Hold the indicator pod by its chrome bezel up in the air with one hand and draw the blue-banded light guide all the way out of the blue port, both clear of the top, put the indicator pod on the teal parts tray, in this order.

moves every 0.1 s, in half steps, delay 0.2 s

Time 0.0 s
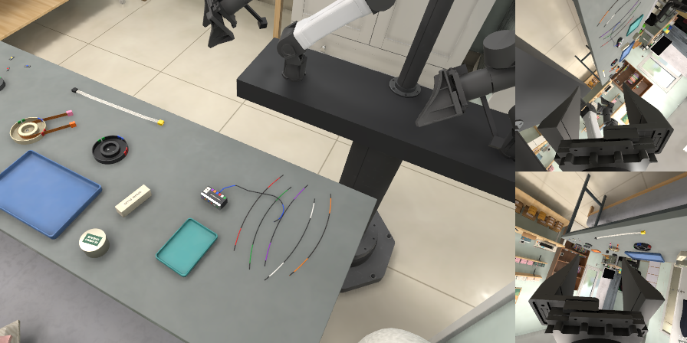C552 R469653484422561491524516404075 L596653402414552500464441428075

hold
R503502490
R508508475499496497500
R514514451501492494500
R520522425501488489500
R521528401502484487500
R519528384502482487500
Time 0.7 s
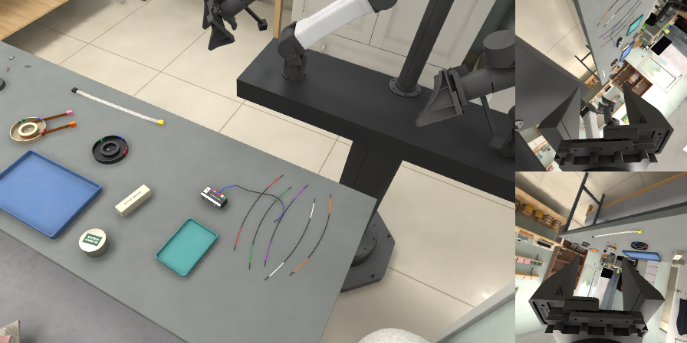C552 R470653478423563487528516405075 L596653402414552500464441428075

R519528373502482487500
R521528370501480489500
R520526369500480491500
R514522366500480491500
R511516360498480490500
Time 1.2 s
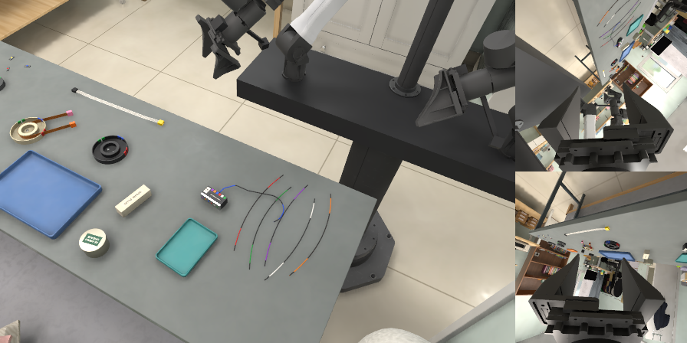C552 R475660452432570477544514411075 L596653402414552500464441428075

R510512352497480492500
R513516350497478492500
R516522349498478490500
R520526351499478488500
R522528354499478488500
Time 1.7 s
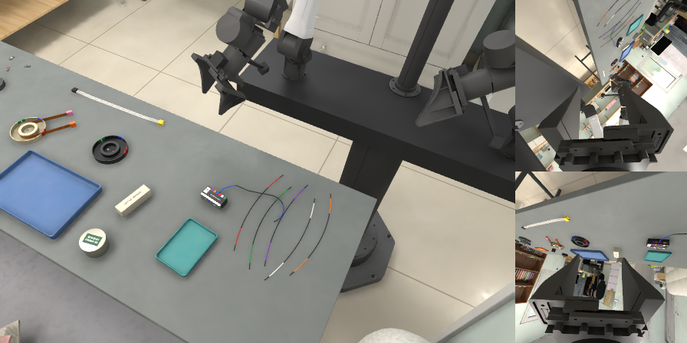C552 R478665423443575467559510420075 L596653401414552500464441427075

R521530356499476488500
R520532360499476488500
R512536365499476488500
R502540373499476488500
R490544392498478490500
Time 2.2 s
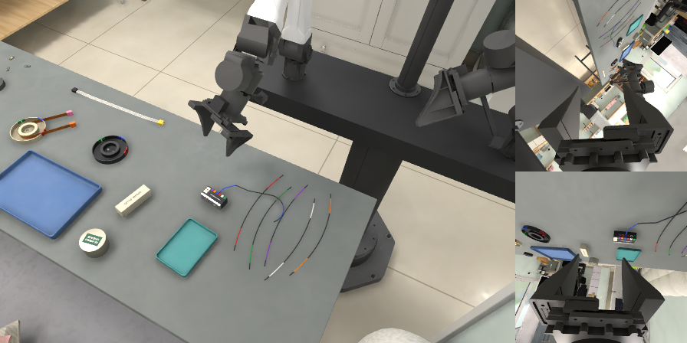C552 R482672392457581459573504432075 L596653402414552500464441428075

R477548417497482492500
R478544442498484495500
R481538461
R483524476499494497500
R488514485
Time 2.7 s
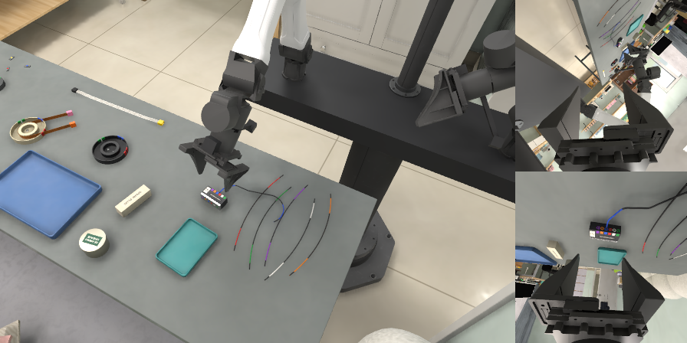C552 R480680379466583455580501440075 L596653402414552500464441428075

hold
hold
hold
R492510489496500498500
R491522487496502496500
R492534485497504492500
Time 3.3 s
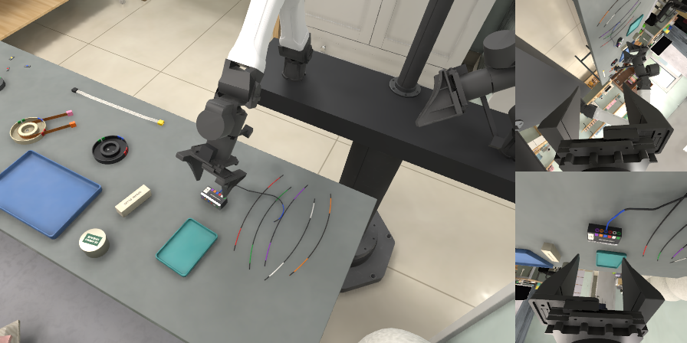C552 R479682379467583455581500441075 L596653402414552500464441428075

R492540485498504490500
R492538485497504492500
R493532487496504494500
R494520490
hold
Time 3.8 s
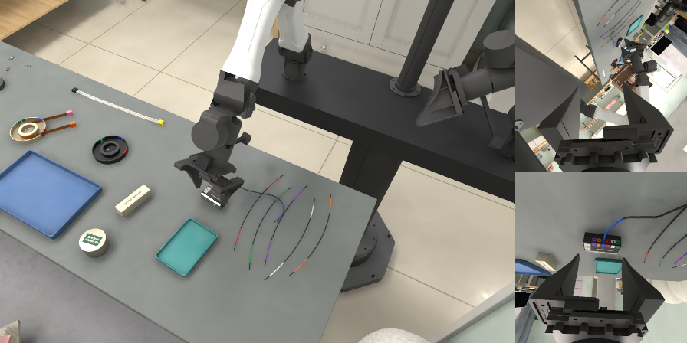C552 R478689377471585456579495439075 L596653402414552500464441428075

R495504493
hold
R495504493
R493512492
R488520492497502501500
R488522492499504502500
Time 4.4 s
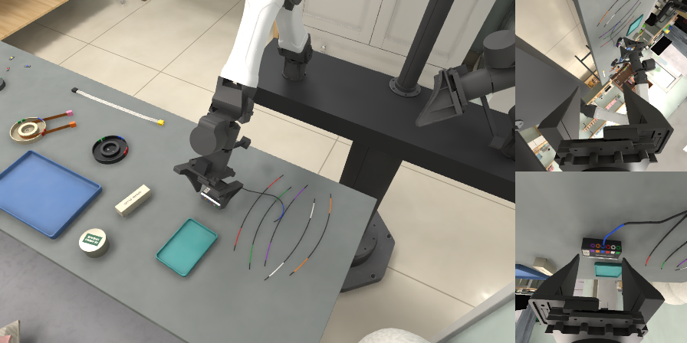C552 R478691377472585456579494439075 L596653402414552500464441428075

R489520490
hold
R493508492
R493504492497502501460
R492502494497502501460
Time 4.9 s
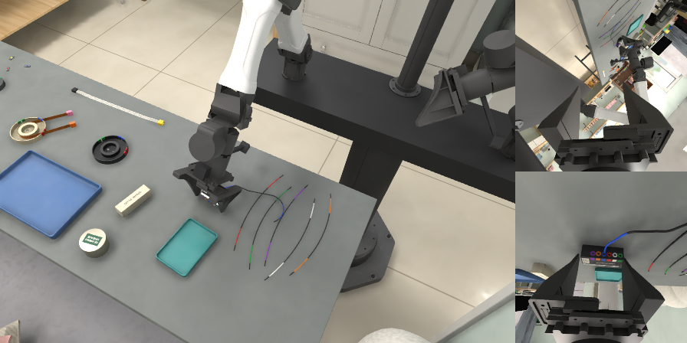C552 R477695376471585456579495438073 L596653402414552500464441428075

R494502495497502501460
R494502495497502501490
R494504495499502502490
R496504496499502502490
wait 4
R496482496496502498500 L485492495511494501496
R498458495494500495500 L468486488520488501492
R502426492492500489500 L450476479532480503500
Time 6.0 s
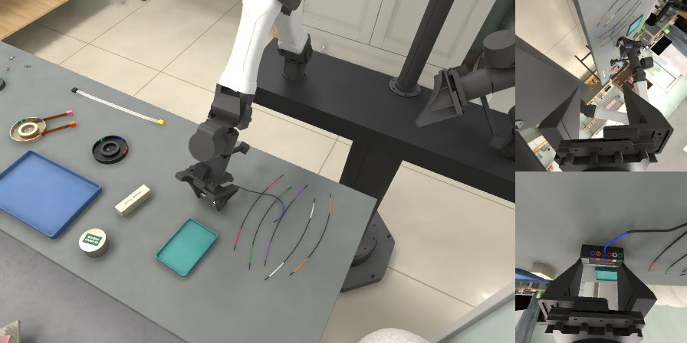C552 R477694376471585456578495438059 L595653401415552500465442427071

R503394486488500485500 L439468474542474506496
R510374476483502476500 L426464469553468507500
R520372470478502469500 L416462466560462506496
R534390468479502462500 L409460463565460504500
R542410470479502458500 L406458459568458503496
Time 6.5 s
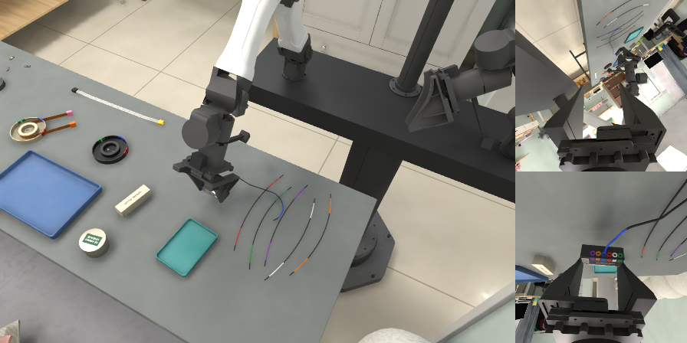C552 R480681375482586452577482439059 L586650397415552499479464409059

R547420470480502456500 L406460459568458503500
R546420472479502458500 L408466460569458501496
R547416470479502458500 L410470461569458501500
R547412470476502459500 L411472459570458499496
R543412468476502459500 L412472457570458499500
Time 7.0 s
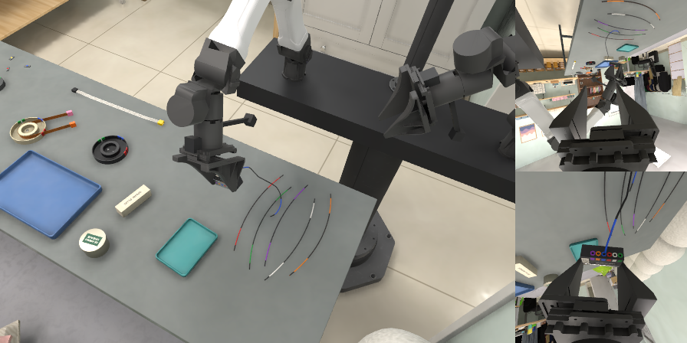C552 R489666370508581442566452442059 L567643389415553498510512401051

R543414468474500458500 L412470457570458499496
R547416470476500459500 L413470458570458499500
R554420473477500457500 L413470463570458499495
R551424474478500460500 L412472462570458499500
R548430477480498461500 L412474462568458499496
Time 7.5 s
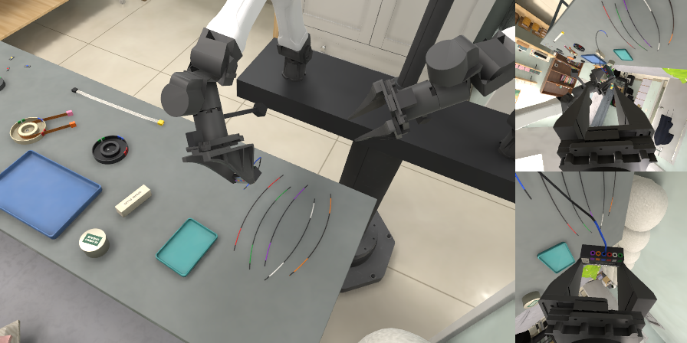C552 R500653364531566432547427450059 L548636381415553498538557427038

R547444483484498465500 L415478459566460498500
R542454488488498471500 L423480461562462498496
R531462491488498478500 L438484468552468499500
R523468494489498486500 L449490476543474499496
R515474497491498491500 L460494482534482499500
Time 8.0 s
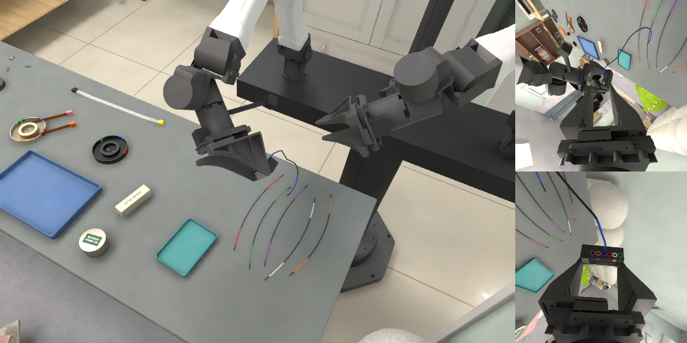C552 R508643360545549425526413458059 L531630373416554498553581473030

L469496486526486497500
L480498490516490499500
L490500493
hold
hold
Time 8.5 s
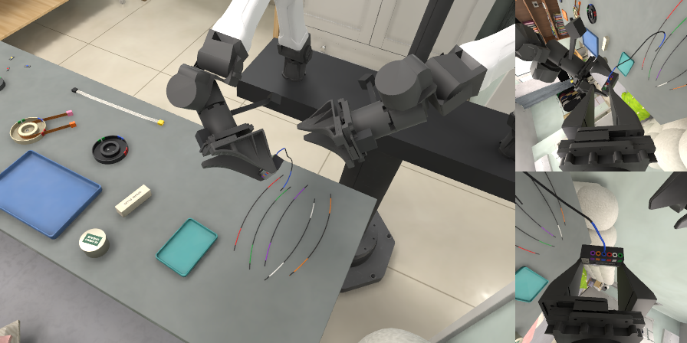C552 R509641359547545424522411461059 L524628371416555499555584496026

hold
hold
hold
hold
hold
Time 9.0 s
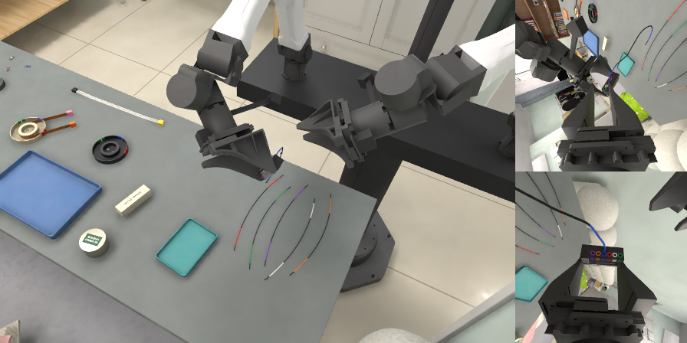C552 R509641359547545424522411461059 L524628371416555499555584496026

hold
hold
hold
hold
hold
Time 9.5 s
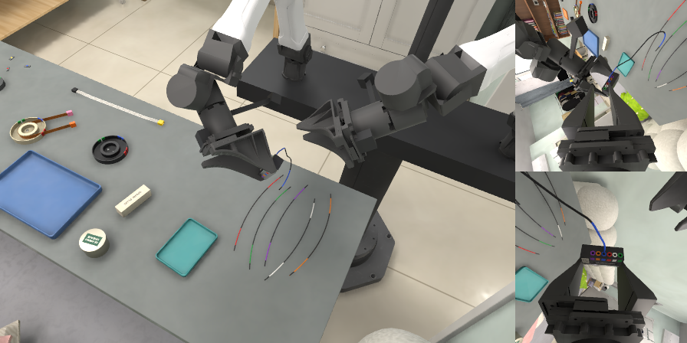C552 R509641359547545424522411461059 L524628371416555499555584496026

hold
hold
hold
hold
hold
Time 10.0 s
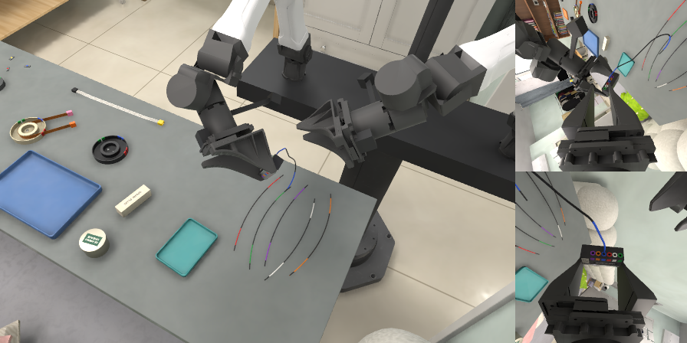C552 R509641359547545424522411461059 L524628371416555499555584496026

hold
hold
hold
hold
hold
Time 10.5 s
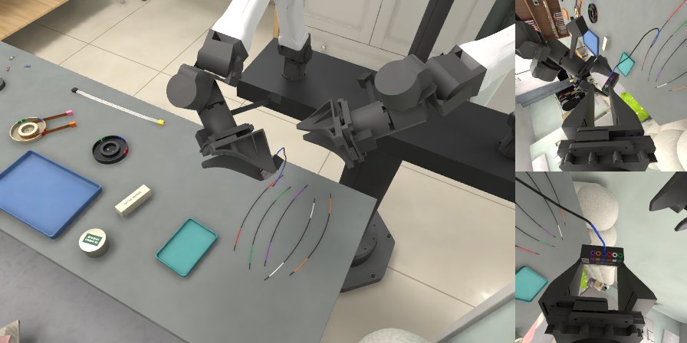C552 R509641359547545424522411461059 L524628371416555499555584496026

hold
hold
hold
hold
hold
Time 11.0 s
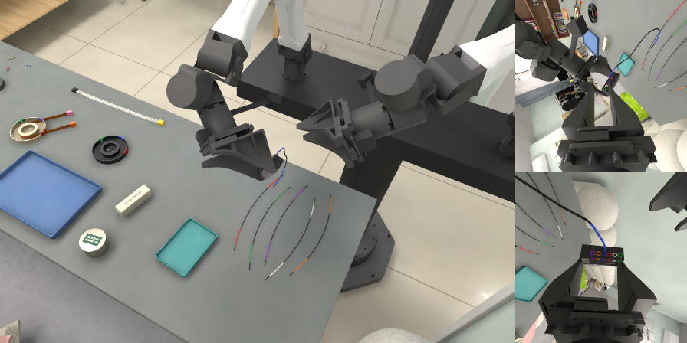C552 R509641359547545424522411461059 L524628371416555499555584496026

hold
hold
hold
hold
hold
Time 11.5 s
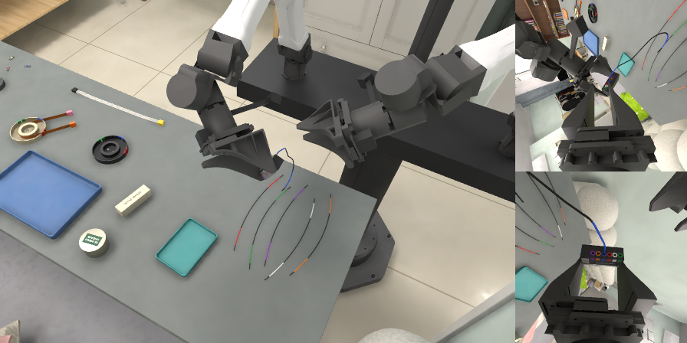C552 R509641359547545424522411461059 L524628371416555499555584496026

hold
hold
hold
hold
hold
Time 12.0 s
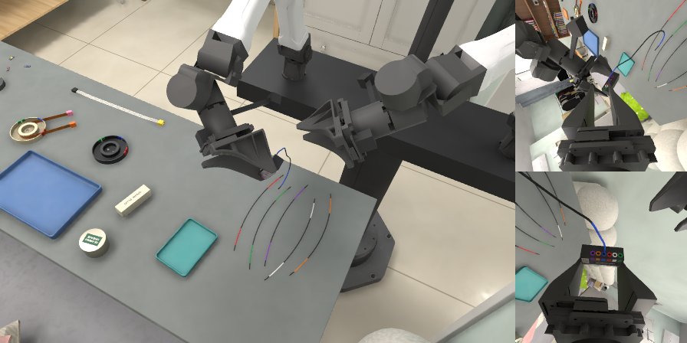C552 R509641359547545424522411461059 L524628370416555499555584496026

hold
hold
hold
hold
hold
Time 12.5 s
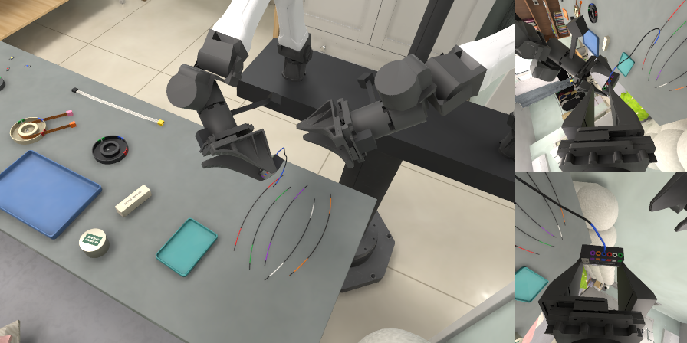C552 R509641359547545424522411461059 L524628370416555499555584496026

hold
hold
hold
hold
hold
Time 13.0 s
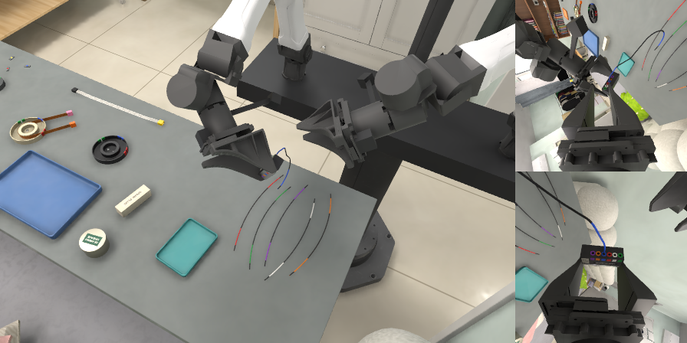C552 R509641359547545424522411461059 L524628370416555499555584496026

L490522493504498500500
L484540492508496502500
L475552492510496503500
L471558494510496503500
L462554494507496504500
L455546495504496504500
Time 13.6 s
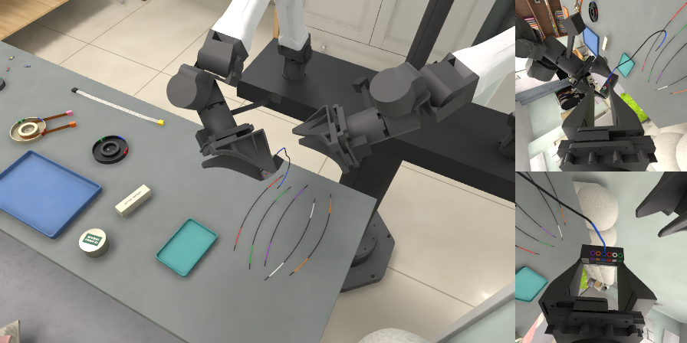C552 R509641359547545424522411461059 L521632370415553499553585500026

L457540496503496504500
L460530500
L470514503
hold
hold
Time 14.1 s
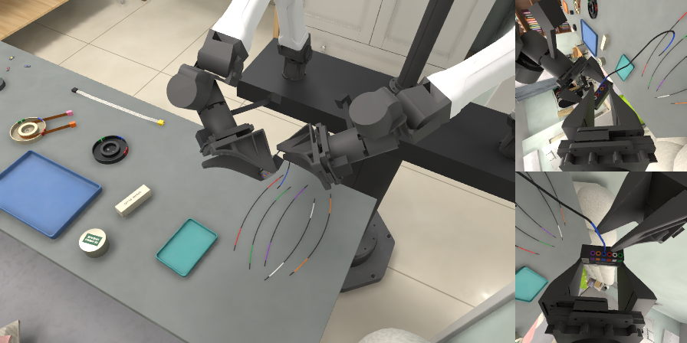C552 R510641359547545424522411461059 L514641369415552498552585503026

hold
L487498500500500500493
L486498502500500500474
L487500503501498498500
hold
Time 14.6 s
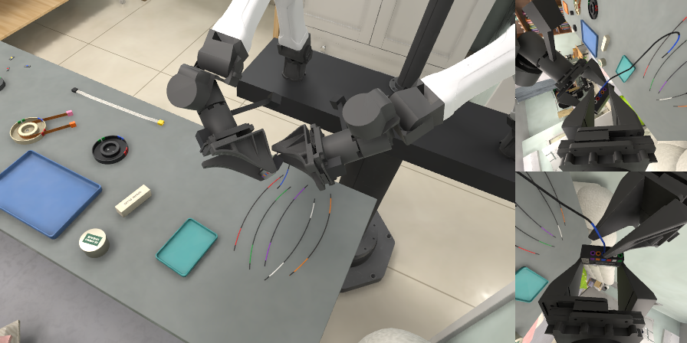C552 R510641359547545424522411461059 L512640369414551498551586503000

hold
L496508504
L499502511501500498500
L504494518500500500500
L510490525
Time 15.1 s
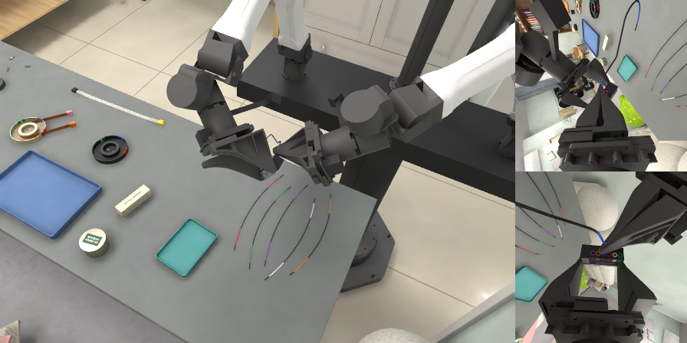C552 R510641359547545424522411461059 L512639369414551498551586503000

L515486532
L519480546502502501500
L522476554
L520478548
L514480534
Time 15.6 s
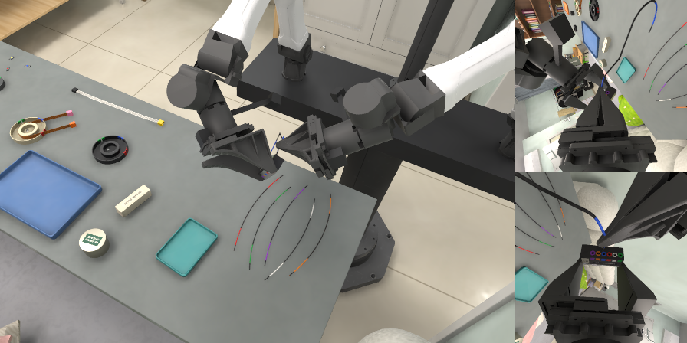C552 R510641359547545424522411461059 L515638375415552498552585503000

L509482518
hold
hold
hold
hold
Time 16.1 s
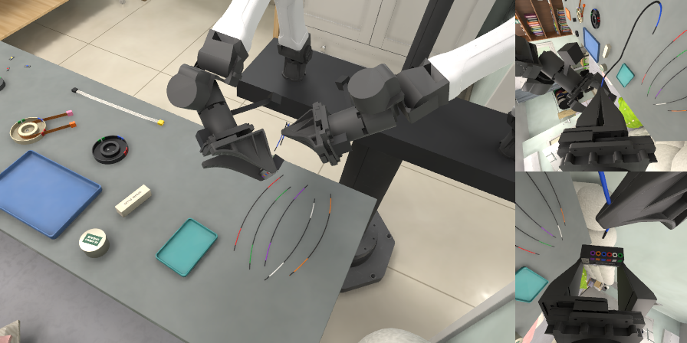C552 R510641359547545424522411461059 L516637379415552499552585503000

hold
hold
hold
hold
hold
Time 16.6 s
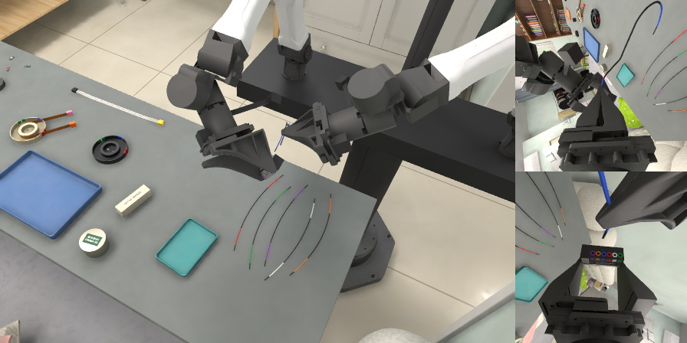C552 R510641359547545424522411461059 L516637379415552499552585503000

hold
hold
hold
hold
hold
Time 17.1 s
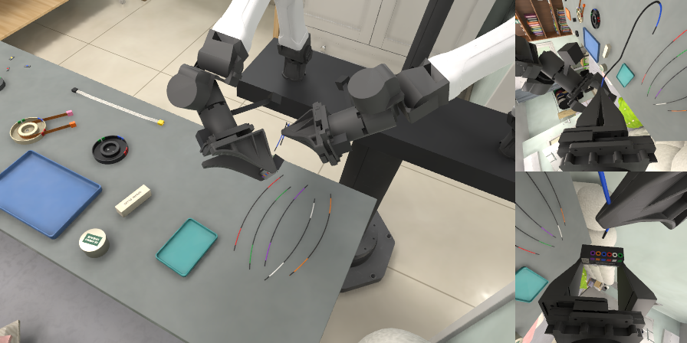C552 R510641359547545424522411461059 L516637379415552499552585503000

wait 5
R487488495500500504500
R465490489502500510500
R439488478506500519500
R413490472509500527500
R401504474512500533500
R403520482515500537500
R419538488518498540500
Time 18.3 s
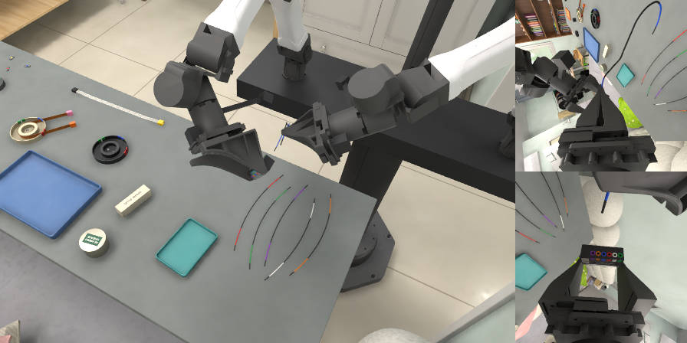C552 R497638355540554426534416457059 L516637379415552499552585503000

R433552491518496540500
R439562492517496542500
R445568490517498542500
R446570486516498544500
R450570484516498544500
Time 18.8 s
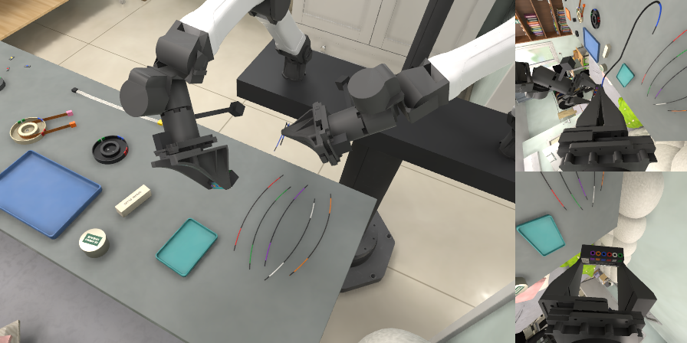C552 R483648353523572435557436449059 L516637379415552499552585503000

R454570484514496543500
R453570483514496543500
R450568479513496545500
R449570476513498545500
R455580475514498543500
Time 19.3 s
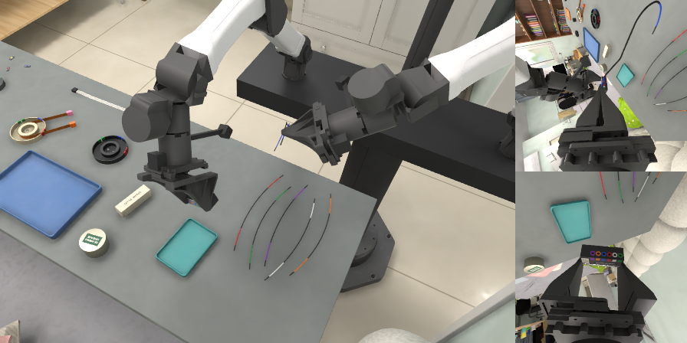C552 R474662351502582443572460444059 L516637379415552499552585503000

R461586476514498539500
R471582474512496533500
R478570473509496527500
R484552474505498521500
R488534478501498516500
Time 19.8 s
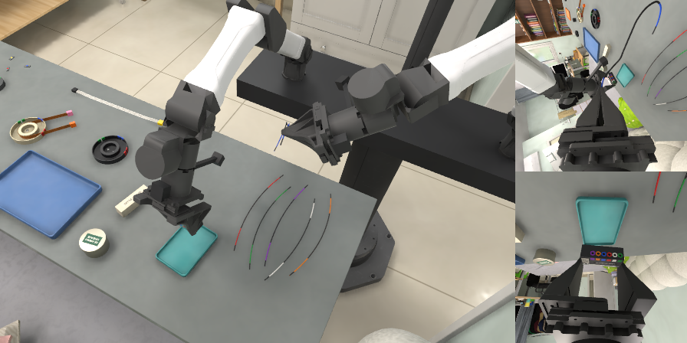C552 R466678348480586453580487442059 L516637379415552499552585503000

R493520483
hold
hold
R501516498
R501518498
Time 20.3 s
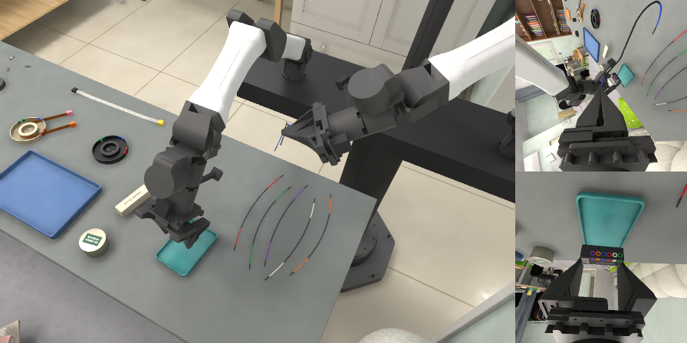C552 R464682345473584453581494442059 L516637379415552499552585503000

R502524492503498504500
R502532487
R500538482500498504500
R497540479
R497540483497498505500
R499542493500498504500
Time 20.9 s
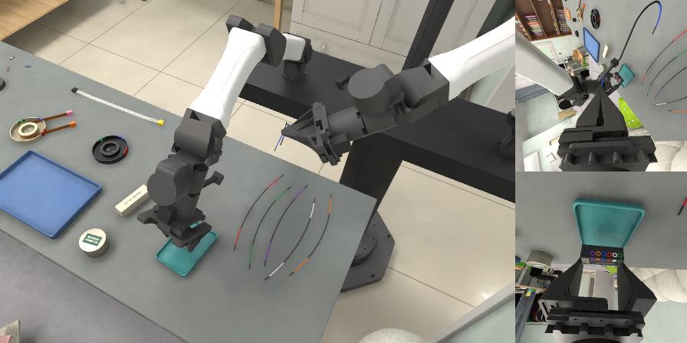C552 R465687345473585455582495442059 L516637379415552499552585503000

R500538496501498503500
R502536501
R504534502
hold
R504524504
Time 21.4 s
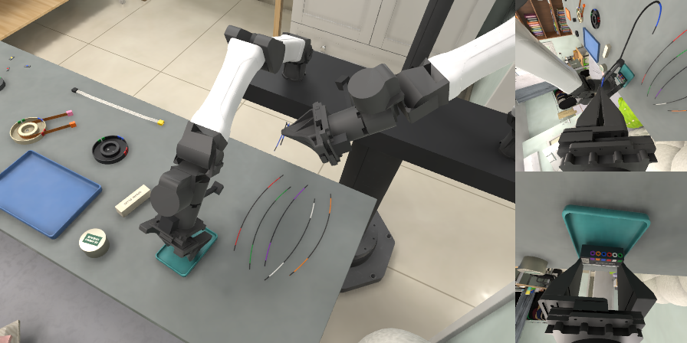C552 R464692343472584453582496443059 L516637379415552499552585503000

hold
hold
R502522505
R501524507503498499510
R501524507503498499509
hold
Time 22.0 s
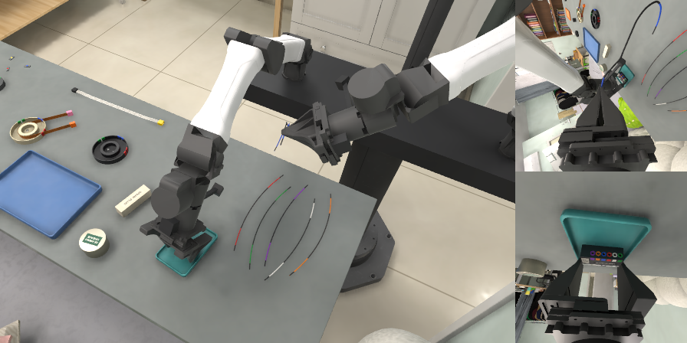C552 R464693343472584453582496443061 L516637379415552499552585503000

hold
R504518509504500500500
R505498512
R505474516
R512450522
R512424524503500499503
R512400529499498502500
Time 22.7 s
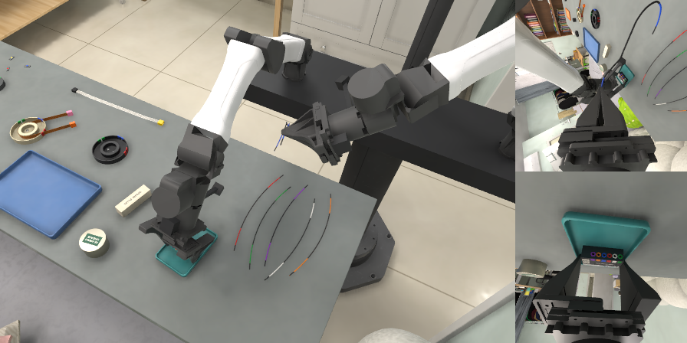C552 R465691345473585455582496443068 L516637379415552499552585503000

R511386537494496504503
R505386556487492507500
R497396577481488511500
R483412599478484513500
R475426615477480515500
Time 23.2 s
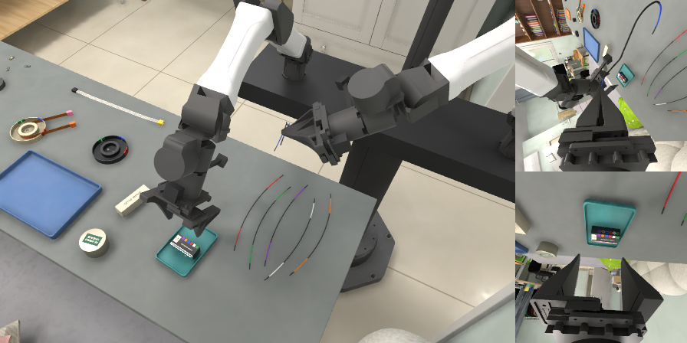C552 R466670355471580448585496447072 L516637379415552499552585503000

R478434623477478515500
R485436622477478515500
R490434616477478515500
R490434609477480515500
R490442596479482514500
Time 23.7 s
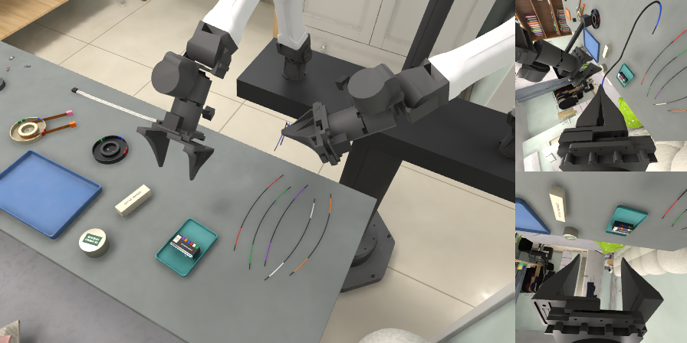C552 R462658378472569433591497459072 L516637379415552499552585503000

R492454581483486512500
R493466562487488509500
R496476543490492506500
R499482524
hold
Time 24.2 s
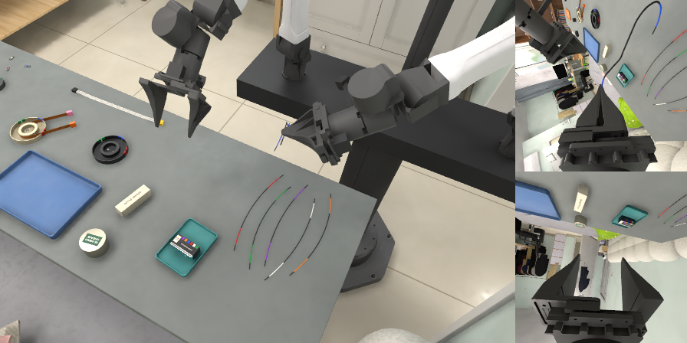C552 R460649394475559423595500468072 L516637379415552499552585503000

R500492504
hold
L501492503
L496514504497496501500
L492542507492496498500
L484566510486492497500
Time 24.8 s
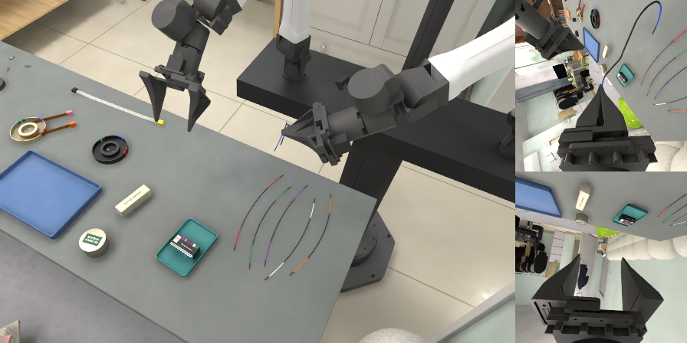C552 R460648395474558422595500469072 L516638379415552498552585503000

L471588512481490497500
L450592519477486497500
L429586529474484498500
L409566542475482496500
L393540551478484495500
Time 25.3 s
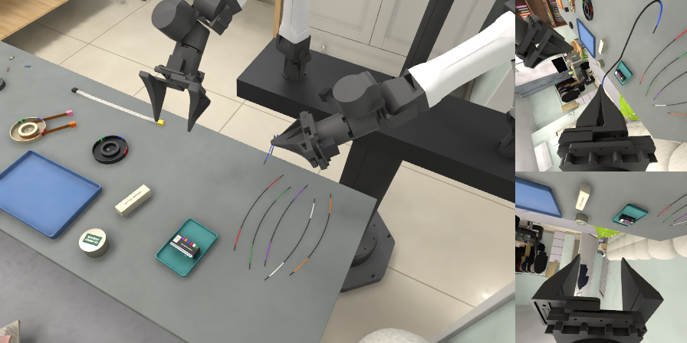C552 R460648395474558422595500469072 L509651382416551484552585496000

L384518556479486498500
L389518556479486498500
L411538547483488498500
L440564535486492497500
L475580519490496497500
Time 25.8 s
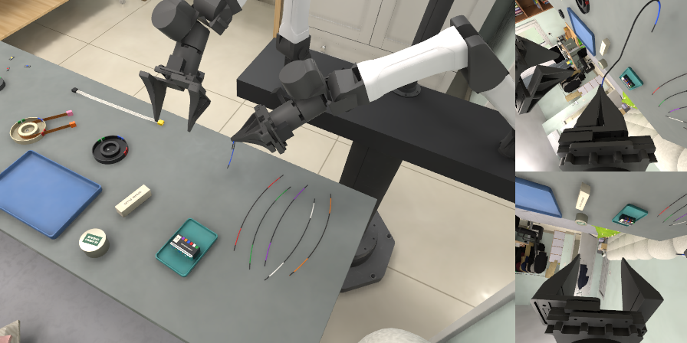C552 R460648395474558422595500469072 L487655392419548467554584489000

L504582504495498497500
L520574492
L529586488
L535586484
L533576483499500497500
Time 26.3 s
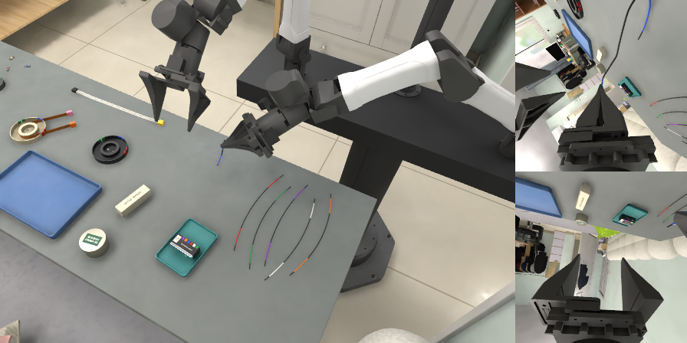C552 R460648395474558422595500469072 L486670394419546464554583487000

L530574486501500498500
L529578488501500498500
L526578493
L525578495
L521570497
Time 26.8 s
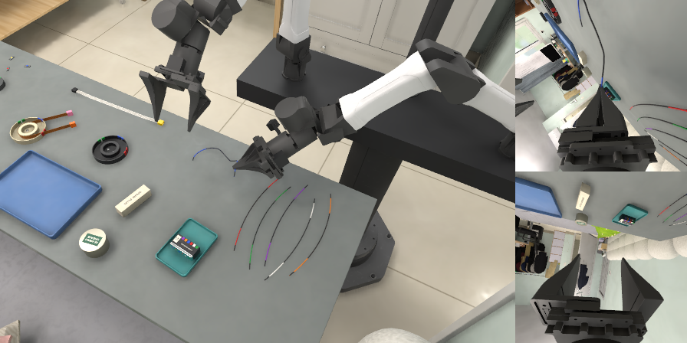C552 R460648395474558422595500469072 L492684392420547463555583487000

L521560495
L515546497
hold
hold
L508522497
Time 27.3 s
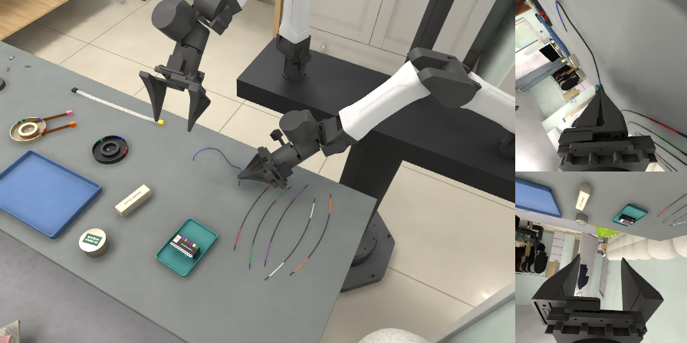C552 R460648395474558422595500469072 L494691391420548463555583488000

hold
L508522497500502496515
hold
hold
hold
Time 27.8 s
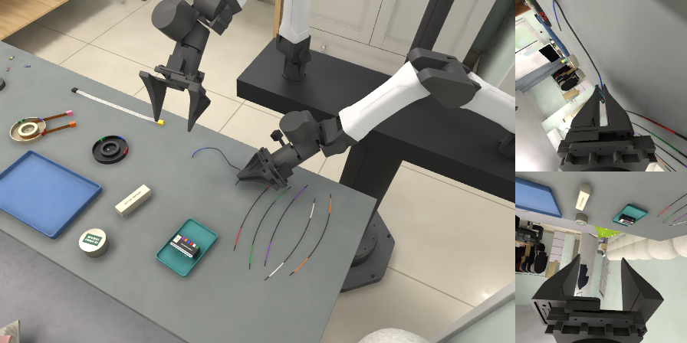C552 R460648395474558422595500469072 L494691391420548464555582487015

L507518499499500497500
L512496504500500500500
L520470510498498504500
L536452514
L544432520498500504500
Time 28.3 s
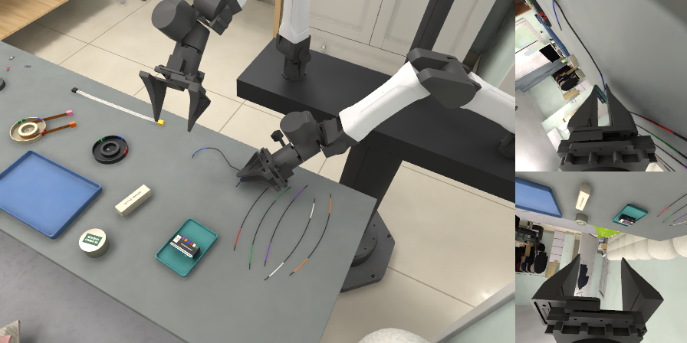C552 R460648395474558422595500469072 L496691392420548464555582487015

L551414519493508505500
L560406515485514503510
L568408508477522497500
L573418501473528491518
L572426499470530489500
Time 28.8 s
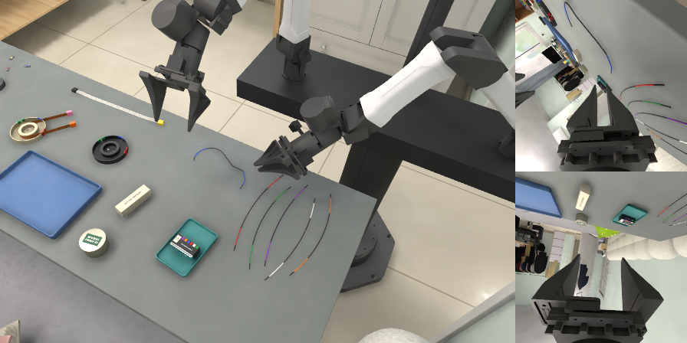C552 R460648395474558422595500469072 L508679394419547465556580478025

L574432491469530486510
L577432485469530486500
L577430485469530486510
L573428488469530486500
L568430490471528487510
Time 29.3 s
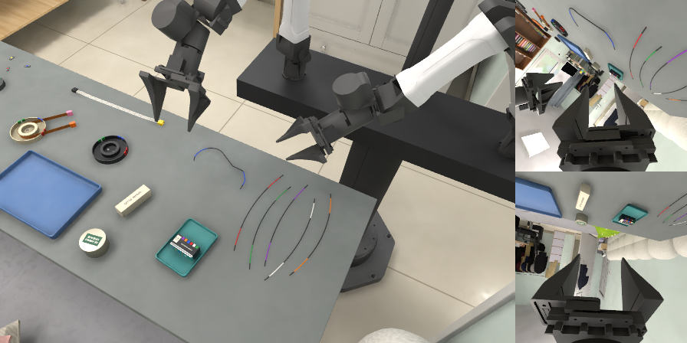C552 R460648395474558422595500469072 L522664392416547472554567449055

L560440492474524489500
L553454493479520492510
L541470494486516493500
L531480496490510493500
L521488497494506495500
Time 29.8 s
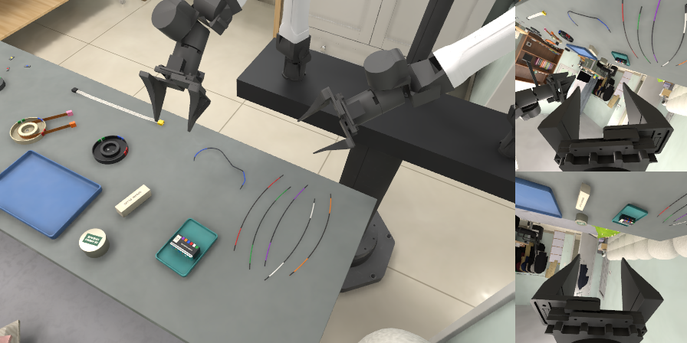C552 R460648395474558422595500469072 L533652391415547478548553430075

hold
hold
hold
hold
hold
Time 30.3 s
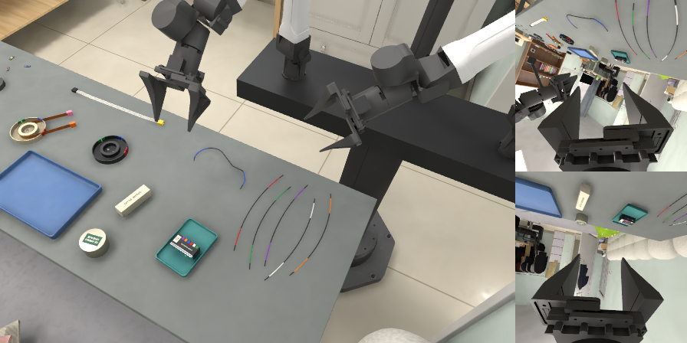C552 R460648395474558422595500469072 L535651390415548478547550428075

hold
hold
hold
hold
hold
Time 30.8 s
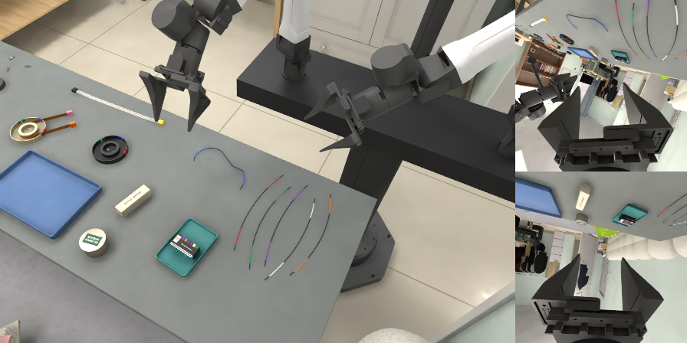C552 R460648395474558422595500469072 L535651390415548478547550428075

done
